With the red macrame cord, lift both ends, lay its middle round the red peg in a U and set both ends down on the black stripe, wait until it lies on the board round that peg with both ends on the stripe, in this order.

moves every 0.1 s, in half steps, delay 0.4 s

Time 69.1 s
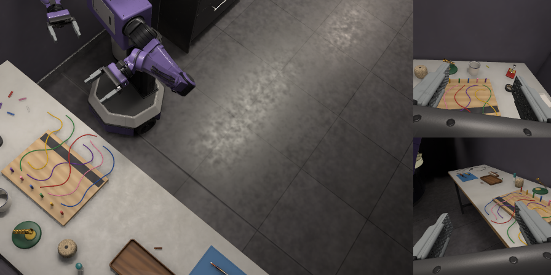C564 R411888532545515412412490453094e345875654 L449857450425524439437501577094e542908500

hold
B500500502
B500500508
B500500518
B500500528
R503500499 L504500499 B500500536
B500500543
B500500551
B500500559
L502500501 B500500565
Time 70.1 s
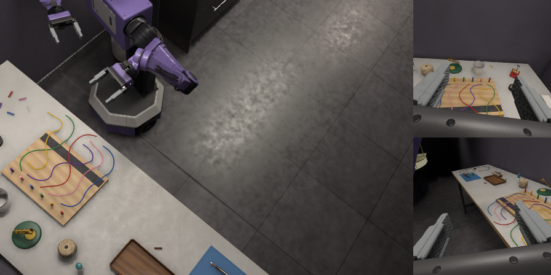C564 R414888530549515414414490449094e343875649 L456857449428524435433501575094e547908504

B500500571
R503500499 L504500501 B500500575
B500500580
B500500583
B500500585
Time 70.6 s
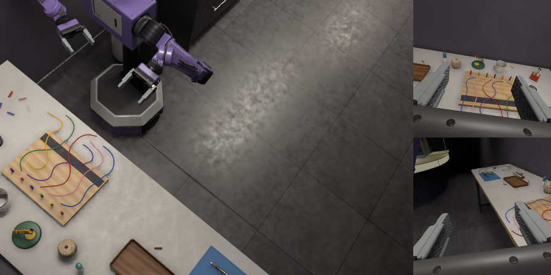C564 R430888521565515425426490434094e338876624 L487857450441524423421501561094e566908521

B500500586
B500500587
R499498502 B500500587
B500500585
B500500582
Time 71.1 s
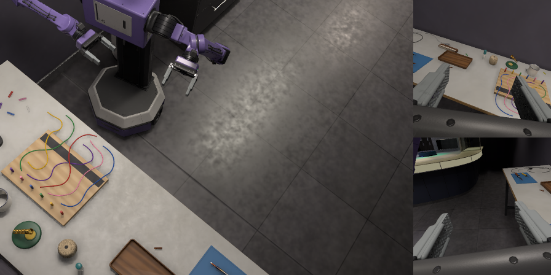C564 R458888515583515447447490416094e340876587 L533857463466524409407501536094e587908553

B500500578
B500500574
B500500569
B500500564
B500500557
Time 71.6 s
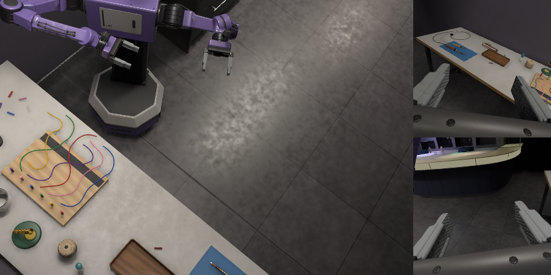C564 R490888517596515477478490403094e356876543 L578857493497524403400501503094e600908599

R498500499 L499500497 B500500549
B500500541
B500500533
B500500524
R498500499 B500500515
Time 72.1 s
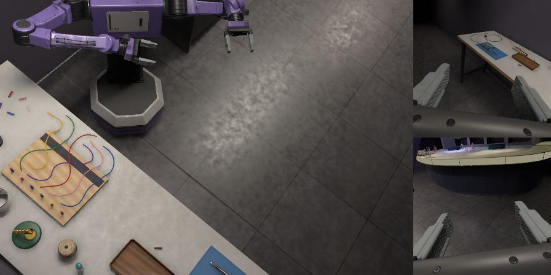C564 R509888524599515498499490400094e371876524 L600857519518524405402501481094e600908624

R496500499 L497498497
B504500501
B512500499
B521500499
B529500499
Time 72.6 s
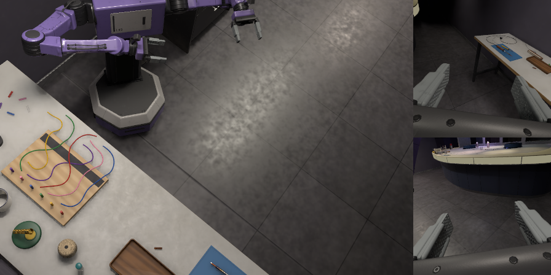C564 R518888529599515509510490401094e381875514 L610857534528524407404501471094e597908638

B537500500
B545500500
B552500500
B558500499
B563500500
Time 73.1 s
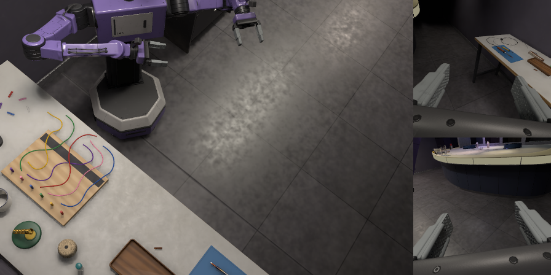C564 R520888522599515509510490401094e383875507 L611857527529524407404501471094e600908631

B568500500
B571500500
B573500499
B574500500
B575500500
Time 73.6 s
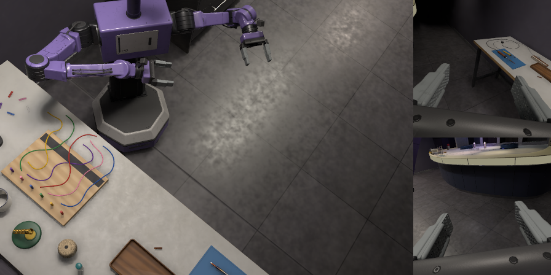C564 R528888496599515509510490401094e391875481 L619857500529524407404501471094e607908605

B574500500
B571500499
B568500499
B564500500
B559500500
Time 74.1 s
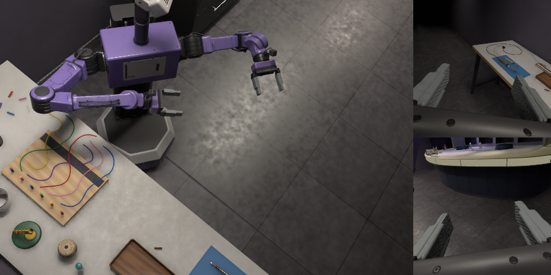C564 R539888460599515509510490401094e401875445 L630857464529524407404501471094e618908569

B553500500
B547500500
B540500500
B531500500
B523500500
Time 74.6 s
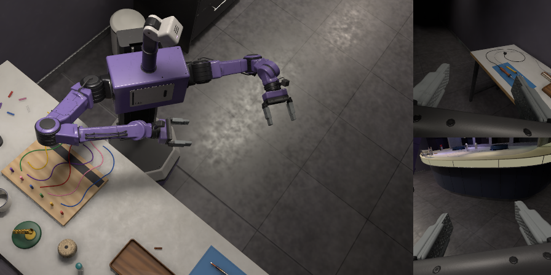C564 R549888426599515509510490401094e411875412 L640857430528524407404501471094e628908536

B514500500
B506500499
B500500493
B499500483
B500500471
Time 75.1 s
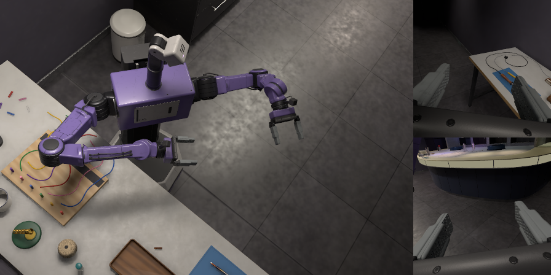C564 R554888407599515509510491401094e417875393 L646857412528525407404501471094e634908517

L498500495 B500500460
B500500450
L497500497 B500500441
R497498501 B500500433
L496500499 B500500427
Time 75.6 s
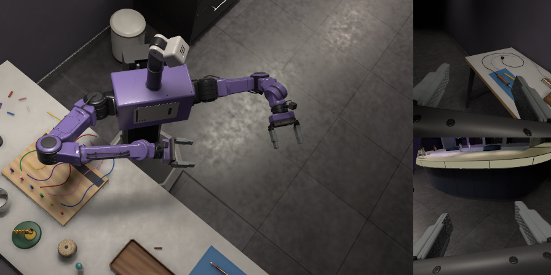C564 R551888405599515504506490401094e413875396 L642857406524524406403500475094e635908510

R496500499 B500500422
B500500419
B500500417
B500500417
B500500418
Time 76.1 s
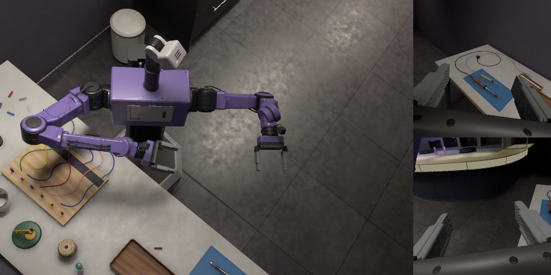C564 R532888396597515483484490402094e395875418 L621857377504524403400501496094e637908481

B500500422
B500500427
B500500434
B500500441
R502500501 B500500451
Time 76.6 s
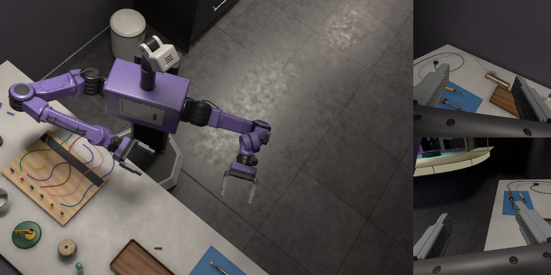C564 R503888392588515455456490411094e379875452 L583857347475524406403501526094e629907443

L504500501 B500500461
L504500501 B500500473
R503500499 B500500484
R504498499 L506500502
hold
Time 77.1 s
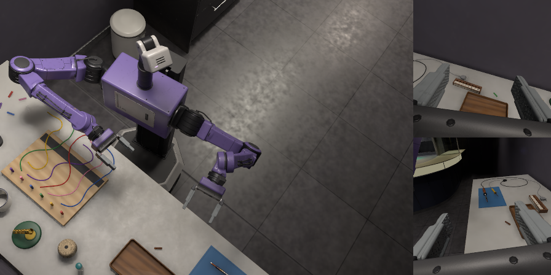C564 R481888395576515436437490423094e374875482 L549857333455524414412501547094e615907415

hold
R500500500
hold
hold
R496502499503504499500 L495504507501502498500
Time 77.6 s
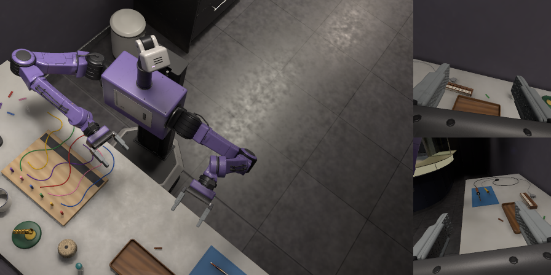C564 R477888396572515432433490426094e374875488 L541857331450524417414501552094e611908409

R491504495504508499497 L489508513501506496497
R480508491509518499500 L478516526503512492500
R471514485511526498500 L467522539504518489500
R462520482516534497500 L456530552507524486500
R455522478520540497495 L448536562508528484495
R451524476523544495500 L446540568509532482500
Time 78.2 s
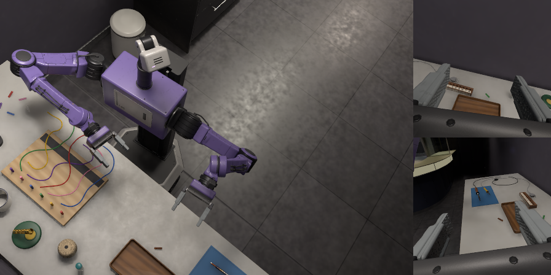C564 R477888396571515432432491427091e374876488 L541857332449525417415501552091e611908410

R449526477523546495500 L443544569507534479500
R449528477523546495500 L445544572507534479500
R447528477523546495495 L443544571507534479495
R446528479523546495500 L443544571509534480500
R445528480523546495497 L443544569509534480497
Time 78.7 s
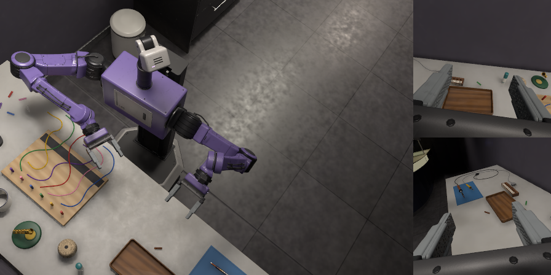C564 R469892392555522420418500443086e373879488 L533863341440533427424506565086e611909410

R448528486522546497500 L442544566509534480500
R448528490522546497500 L443546565509532480500
R451530495524546498500 L441548559509532480500
R453532502525548496495 L437550556509532480495
R453532507525548496500 L437552552509534480500
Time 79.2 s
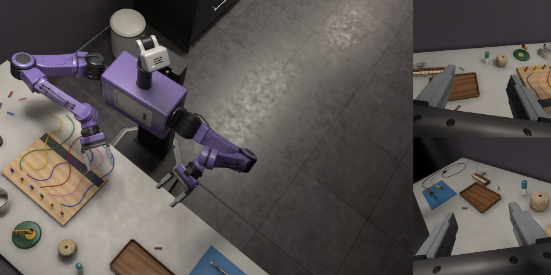C564 R459897388530534411405510471078e374877485 L521872355431545444442512581078e611908410

R452534508523548495500 L436552549507534481500
R454534511522546497500 L436552547507534481500
R455534512522546497495 L436552547509534482495
R455532514523546495500 L436550547509532480500
R455532514525546496497 L436552547509532480497
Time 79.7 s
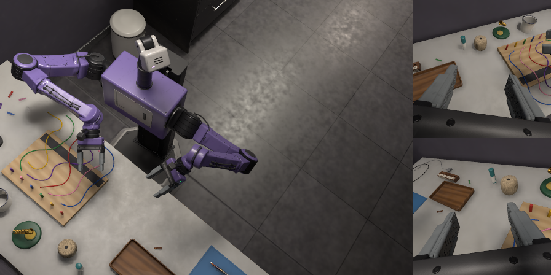C564 R449903387503548412401514504073e378871481 L510881366428558462463513592073e610904406

R455532514523546495500 L435554551509532482500
R453534513522544497497 L434556555509532482497
R450540510522542497500 L428562564506530483500
R447542506520540497496 L423568572506528483496
R444546503520538497500 L415574582505526485500
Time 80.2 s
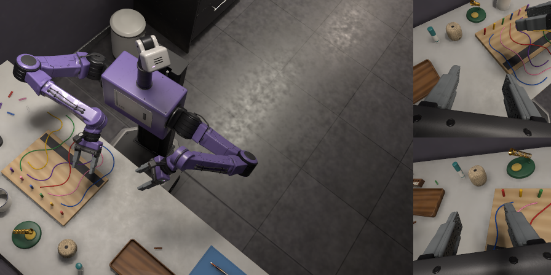C564 R440910389477562425409514539065e383865475 L496892377431570484488511599065e606892399

R440548502518536498496 L410580591507526486496
R441550500518534498500 L408582597507526486500e401430439
R439550499516534497496 L409584599507524487496
R439552497516530497500 L412584602506522489500
R441552498513526498497 L420586605505518491497
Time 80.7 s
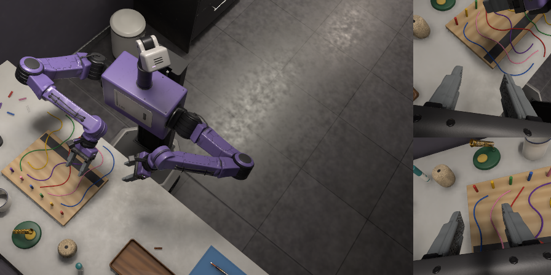C564 R431917390461571442422509562058e386864472 L483904388437578498507507599058e599881392

R442552496510520497500 L429586610505514493500
R444552497507514498496 L440586614504510495496
R444552495 L451586620
R445552493502504501497 L457588625502504501497
R445552493 L461588626
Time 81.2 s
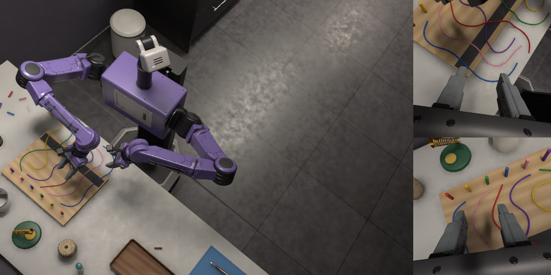C564 R418929390451578461439502579047e386867469 L464922409446584512523502597047e571866379

R448552492500500500497 L464588625501502503497
R451548493 L466580618
R458542493 L471570604
R468534495 L477554581
R476522496 L485538559
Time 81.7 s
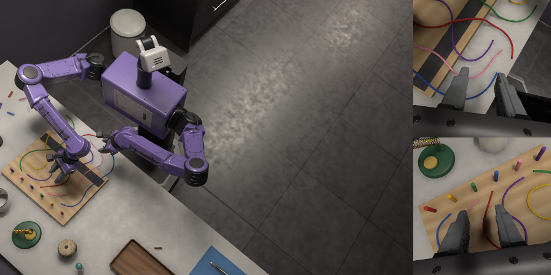C564 R408938389450579465443500582040e383872470 L455938429449585514527500596040e548861377

R488514498 L492522535
R494506500 L496510518
hold
hold
hold
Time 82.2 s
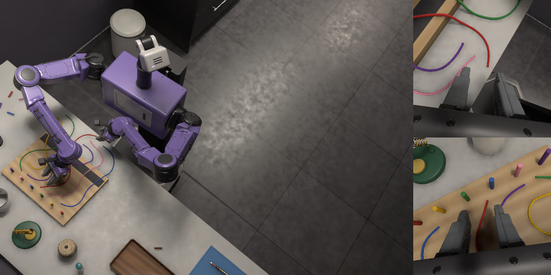C564 R400946388450579465443500582037e380877471 L449951448448584515527500596037e522865380

R495506496500500500495 L492508504500500500495
R488516492500500500486 L483516507500498500486
R478534486 L467534514
R466546482500500500497 L455546518500496500497
R462554480 L453554519500496500500
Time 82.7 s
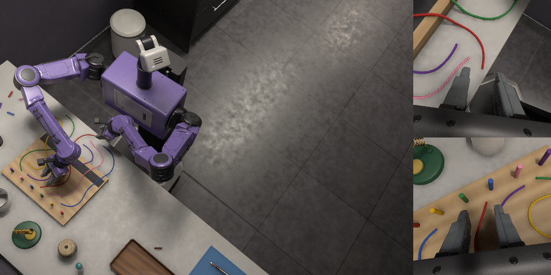C564 R399947388450579465443500582037e380878472 L449952450448584515527500596037e519866381

R465554479 L456552516
R476544485 L468542512
R484532490 L481532506
L490518503
R496508499
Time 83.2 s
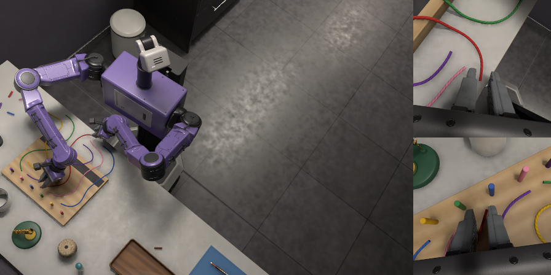C564 R394954385450580466443500582020e380881471 L442960453448584514526500597020e510871383

hold
hold
hold
hold
R500504500 L500504500
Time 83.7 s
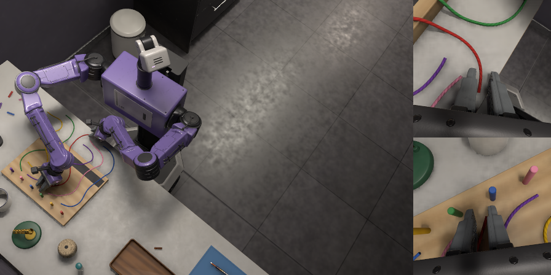C564 R391959383450579465443500582020e380885470 L438965454448584514525500597020e505876385

R500506500 L500506500
R500510500 L500510500
R500510500 L500510500
R500510500 L500510500
R500510500 L500510500
R500512500 L500512500
R500500500 L500500500
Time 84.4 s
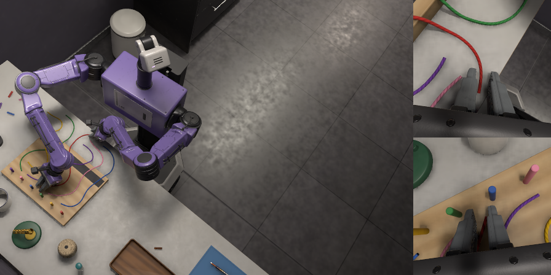C564 R391960383450579465443500582020e380885469 L438966454448584514525500597020e505877385

hold
hold
hold
hold
hold
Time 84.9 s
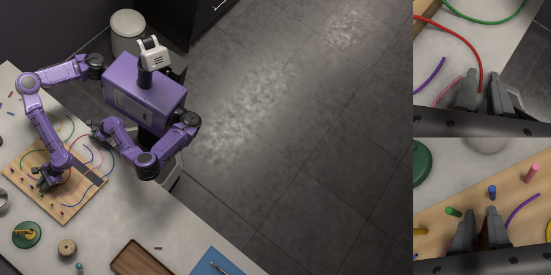C564 R391961383450579465443500582020e380886469 L438966454447584514525500597020e505878385

R500500500500502500480 L500500500500500500480
R500502500 L500502500
hold
hold
hold
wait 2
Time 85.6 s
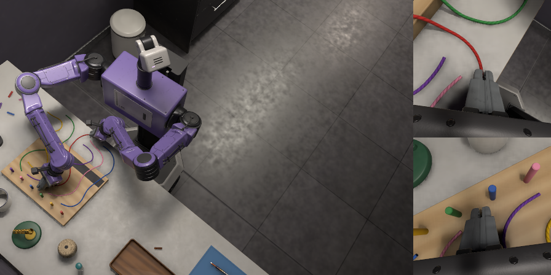C564 R391961383450579466443500582003e380886469 L438966454447584514525500597002e505877385

R501494503 L498494499
R501484503500498500500 L497484497
R503468503500496500500 L495466490500498500500
R504452499500494500500 L493450485
R505436498500492500500 L490432475499498502500
R505422493500488500500 L487416466
R503408491500484500500 L484398456501498503500
R505398487500480500500 L480384448501496503500
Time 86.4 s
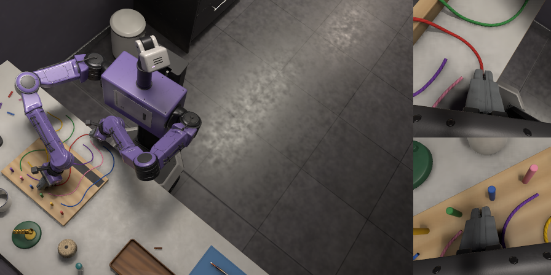C564 R391959383450579465443500582003e379885470 L438964454447584514525500597002e505876385

R504394482500476500500 L479376441501496503500
R506392477497474501500 L477376432501496503500
R506398472497472501500 L481382423501496504500
R510402467497468501500 L482388413501496504500
R513410464499466502500 L488398404501494504500
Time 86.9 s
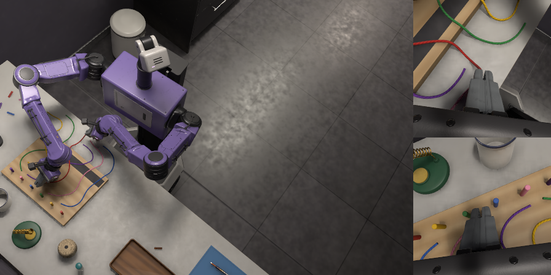C564 R392944382453579461436500577003e379878474 L435948447446583513523500597002e515866383

R518416462497466501500 L491406395501494504500
R523424459497464501500 L494418385501494504500
R526432456497462501500 L497428378501494504500
R529436453497460501500 L502436371501494504500
R532440452496460501500 L504440365501494504500
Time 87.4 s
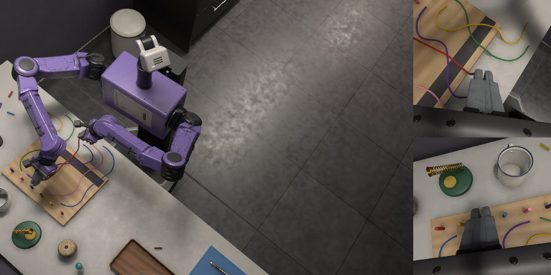C564 R393924377461579452422500563003e379872478 L432925432444582511520500598002e530860380

R532444452496460501500 L502444363501494504500
R531450454496460501500 L500450362501492504500
R531456456496458501500 L494456362501492504500
R528462457496456501500 L490462363500492506500
R524470457496456501500 L483470362500492506500
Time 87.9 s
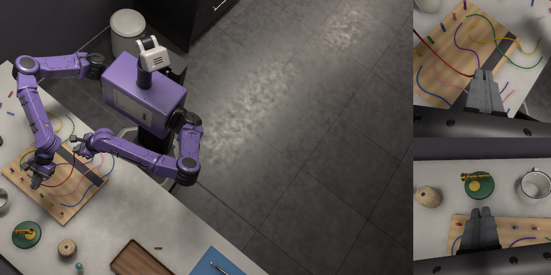C564 R398910368474578443409500541003e380869477 L431911408441580510516500599002e543862377

R523478459496454499500 L479478363500492506500
R520486461496454499500 L474486365500492506500
R517492464496454499500 L471492368500492506500
R514494467496456499500 L469496378500492506500
R513498471496460501500 L471498390500492506500
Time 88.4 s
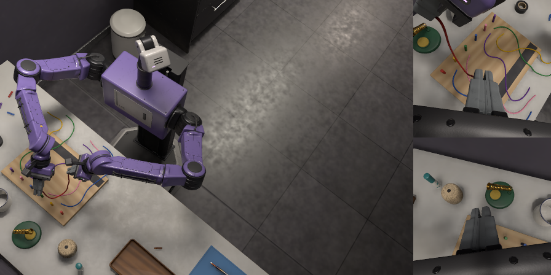C564 R404902359491576436401500514003e382870473 L430902381438578507512500599002e548866375

R511498476496466501500 L475500408
R509500482498474499500 L480500425499494504500
R507498486498480499500 L484500443
R505500491500486500500 L488500462499496502500
L494498476
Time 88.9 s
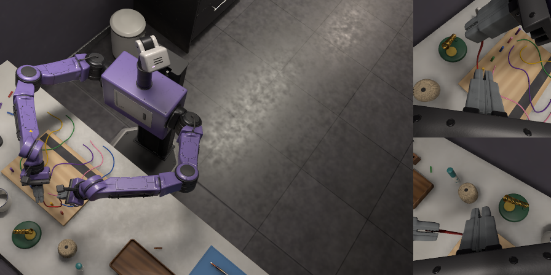C564 R408900352511575435401501484003e383874468 L425900356435576505507500600002e541870373

L495498490
hold
hold
hold
hold
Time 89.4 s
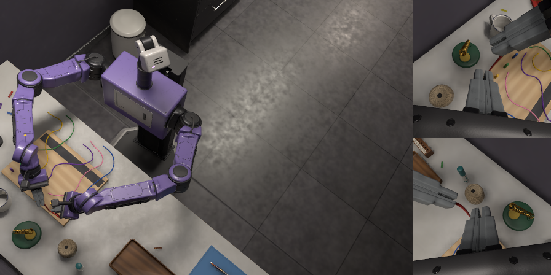C564 R409900349520574436405500470003e384876465 L422900345433574503504500600002e536873373

hold
hold
hold
hold
hold
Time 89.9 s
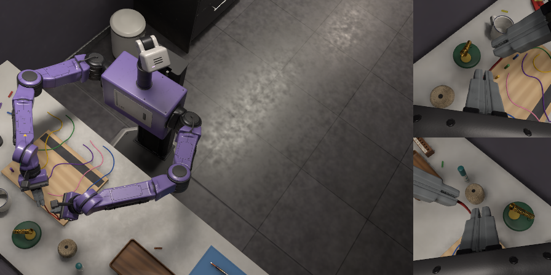C564 R409900349520574436405500470003e384876465 L421900344433574503504500600002e535873373

hold
hold
hold
hold
hold
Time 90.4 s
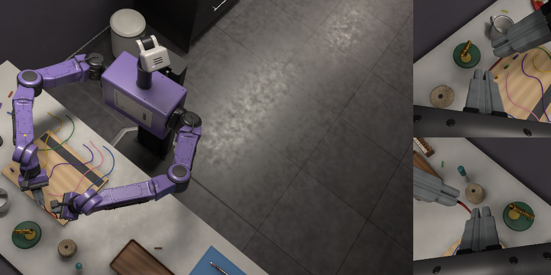C564 R409900349520574436405500470003e384876465 L421900344433574503504500600002e535873373

hold
hold
hold
hold
hold
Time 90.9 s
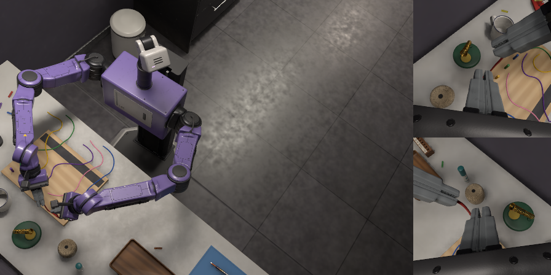C564 R409900349520574436405500470003e384876465 L421900344433574503504500600002e535873373

hold
hold
hold
hold
hold
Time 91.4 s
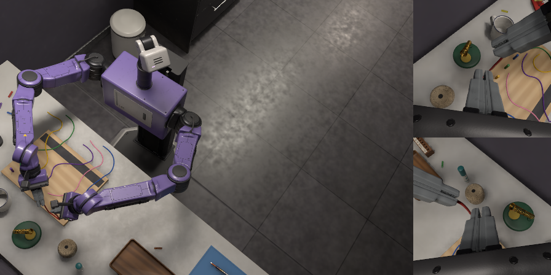C564 R409900349520574436405500470003e384876465 L421900344433574503504500600002e535873373

hold
hold
hold
hold
hold
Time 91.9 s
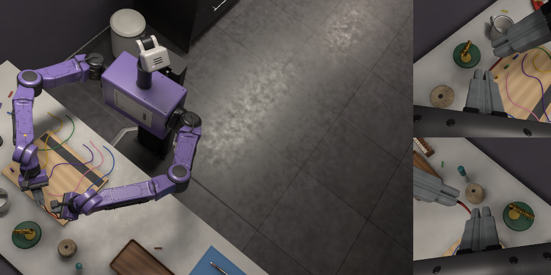C564 R409900349520574436405500470003e384876465 L421900344433574503504500600002e535873373

hold
hold
hold
hold
hold
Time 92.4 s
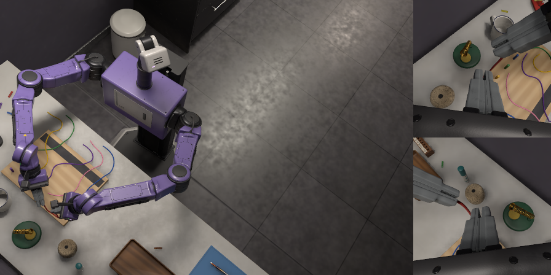C564 R409900349520574436405500470003e384876465 L421900344433574503504500600002e535873373

R500508500 L502508501
R502518501 L501520503
R502536505 L502538505
R507550511500498500500 L507552511
R518556526502496501500 L517554525501502498500
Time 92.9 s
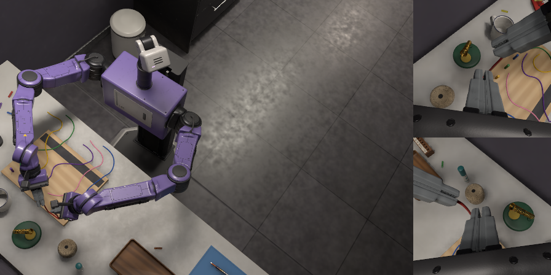C564 R409900349520574436405500470003e384876465 L421900344433574503504500600002e535873373

R530552541504494501500 L529552542499506496500
R546546561506492502500 L544544560500510494500
R558540576508488503500 L557540573499512491500
R567542586509484503500 L561540584499516491500
R570546589510482501500 L563546586499518491500
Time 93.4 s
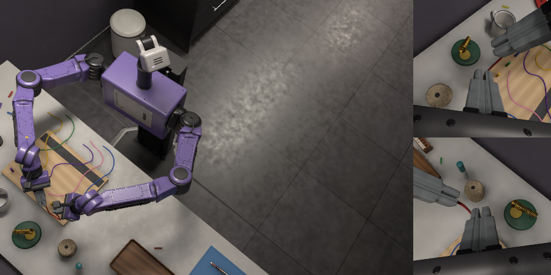C564 R410907350520574436405500469003e383879467 L422907346433574503504500600002e538875372

R568554590509478503500 L558554589499522491500
R563560591509476503500 L553560589500524489500
R558568589509476503500 L547568589500524489500
R554574587509476503500 L543572588499526491500
R551580582509476503500 L538578584500524494500
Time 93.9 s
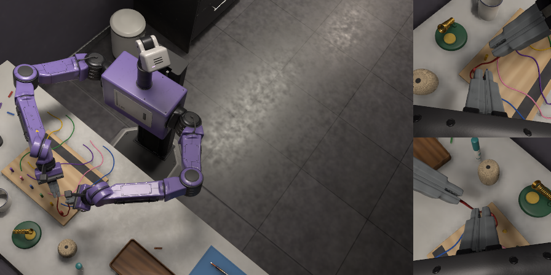C564 R421915364524577441407499462003e378880475 L432915359437577507512501599002e549876371

R549584577508476503500 L534584576500524494500e511518498
R543588569508476503500 L530588570500522494500
R538592560506478502500e491542514 L525590562499522496500
R530592553504482501500e491542514 L522592552499518496500
R525590543503486503500 L519592543499514497500
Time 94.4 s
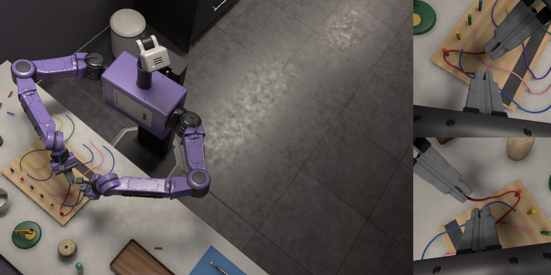C564 R432928381530581450414500448003e374884482 L441928376443581516528501596002e556879371

R520584533501490503500 L516584533499510497500
R517578525 L514578526
R512566519502496501500 L512566519
R510554514 L510554514
R507538511 L507538509
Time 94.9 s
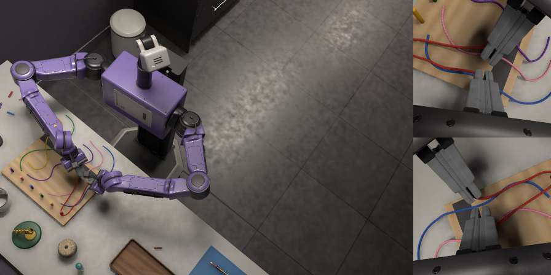C564 R439946393535583457422500437003e372891485 L446946388449583523540500591002e556884370

R504526506 L504524506
hold
L501506503
hold
hold
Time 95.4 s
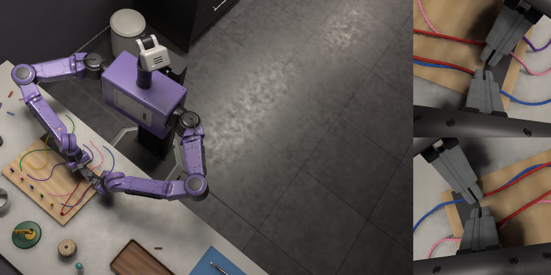C564 R442959397536584459424500435003e372895484 L448959392450583524543500590002e555888369

R500500500500500500519 L502504501499500497520
hold
hold
hold
hold
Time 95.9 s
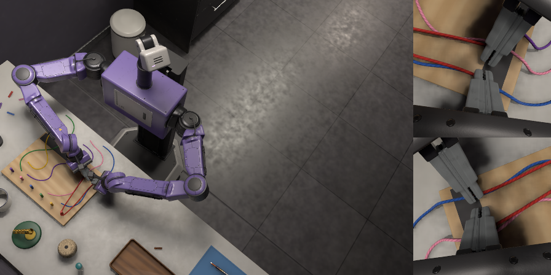C564 R442961397536584459424500435005e372896484 L449960392450583523543500590002e556888369

L500500500
R499496502 L500496500
R499490502 L501490498
R497476503500502500500 L503478497
R494460504500504500500 L506462496501498503500
R489444507498508499504 L510444491501492504504
R484432509494516498500 L511430487502484507500
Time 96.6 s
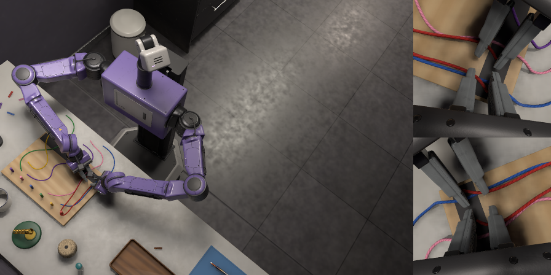C564 R442960397536584459424500435022e372896484 L449960392451584523543500590022e555888369

R480422510492524497506 L515420482501476509506
R475416510489532496500 L516416478501468509500
R471412509489538496505 L517412476502462511505
R471412511487542493500 L518410474502458513500
R469410510487542493506 L518410474503458514506
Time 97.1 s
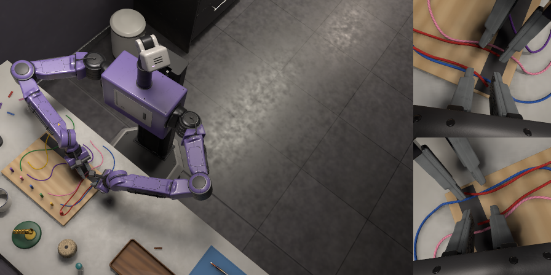C564 R440951398534583456421500439032e371893487 L450951390447582521538501592033e559885370

R471410511487542493500 L518410473503458514500
R471412511487542495505 L518412474502460513505
R471418511487540495500 L518418474502462513500
R476430508489534496500 L514430478500466511500
R480444508492526497500 L512446483501474509500
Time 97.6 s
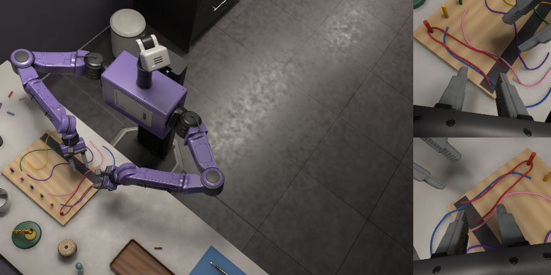C564 R434934400524578442408499461043e370888497 L454934385437578507513501599044e570880374

R488464504494516498500 L506464489501482504500
L505480493
R496492501498504499500
hold
L500500500
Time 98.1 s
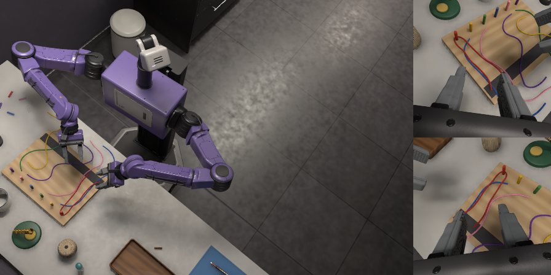C564 R430920402511573432401500484048e370883504 L457920381431572492490501599049e578877378

hold
hold
hold
hold
hold
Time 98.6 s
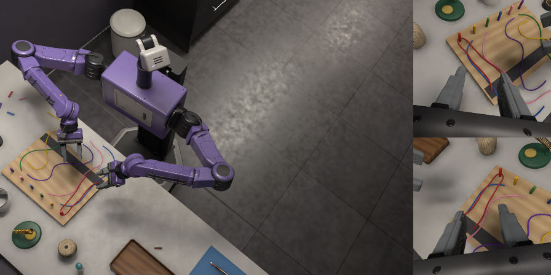C564 R429918402509572431401500487048e370883504 L457918381431572491487500599049e578876378

hold
hold
hold
hold
hold
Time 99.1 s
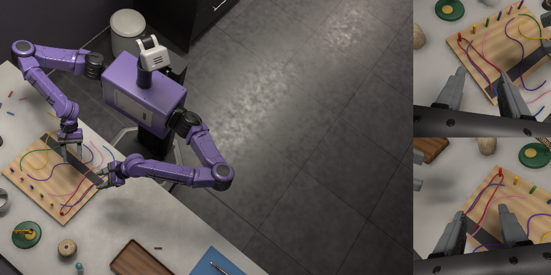C564 R429918402509572431401500487048e370883504 L457918381431572491487500599049e578876378

hold
hold
hold
hold
hold
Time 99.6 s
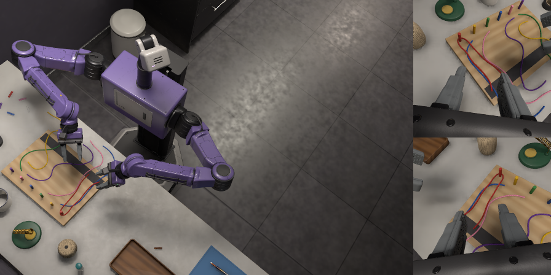C564 R429918402509572431401500487048e370883504 L457918381431572491487500599049e578876378

hold
hold
hold
hold
hold
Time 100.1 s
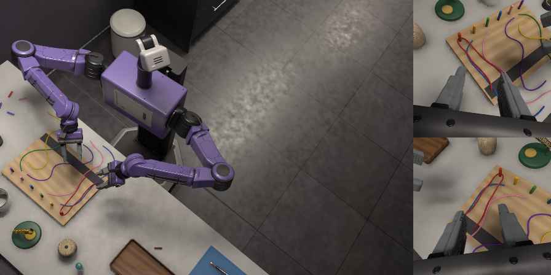C564 R429918402509572431401500487048e370883504 L457918381431572491487500599049e578876378

hold
hold
hold
hold
hold
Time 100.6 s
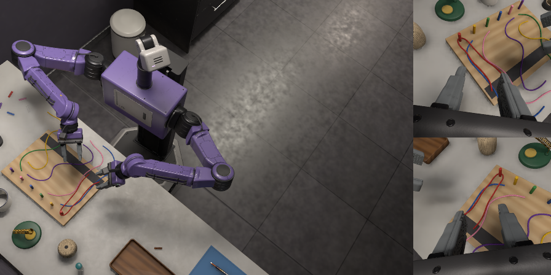C564 R429918402509572431401500487048e370883504 L457918381431572491487500599049e578876378

hold
hold
hold
hold
hold
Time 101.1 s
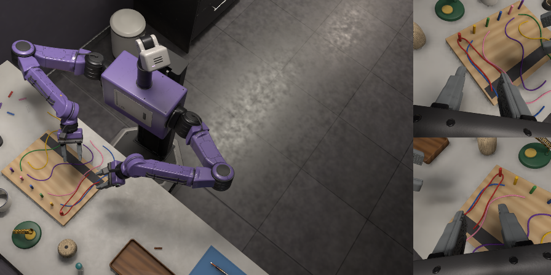C564 R429918402509572431401500487048e370883504 L457918381431572491487500599049e578876378

done
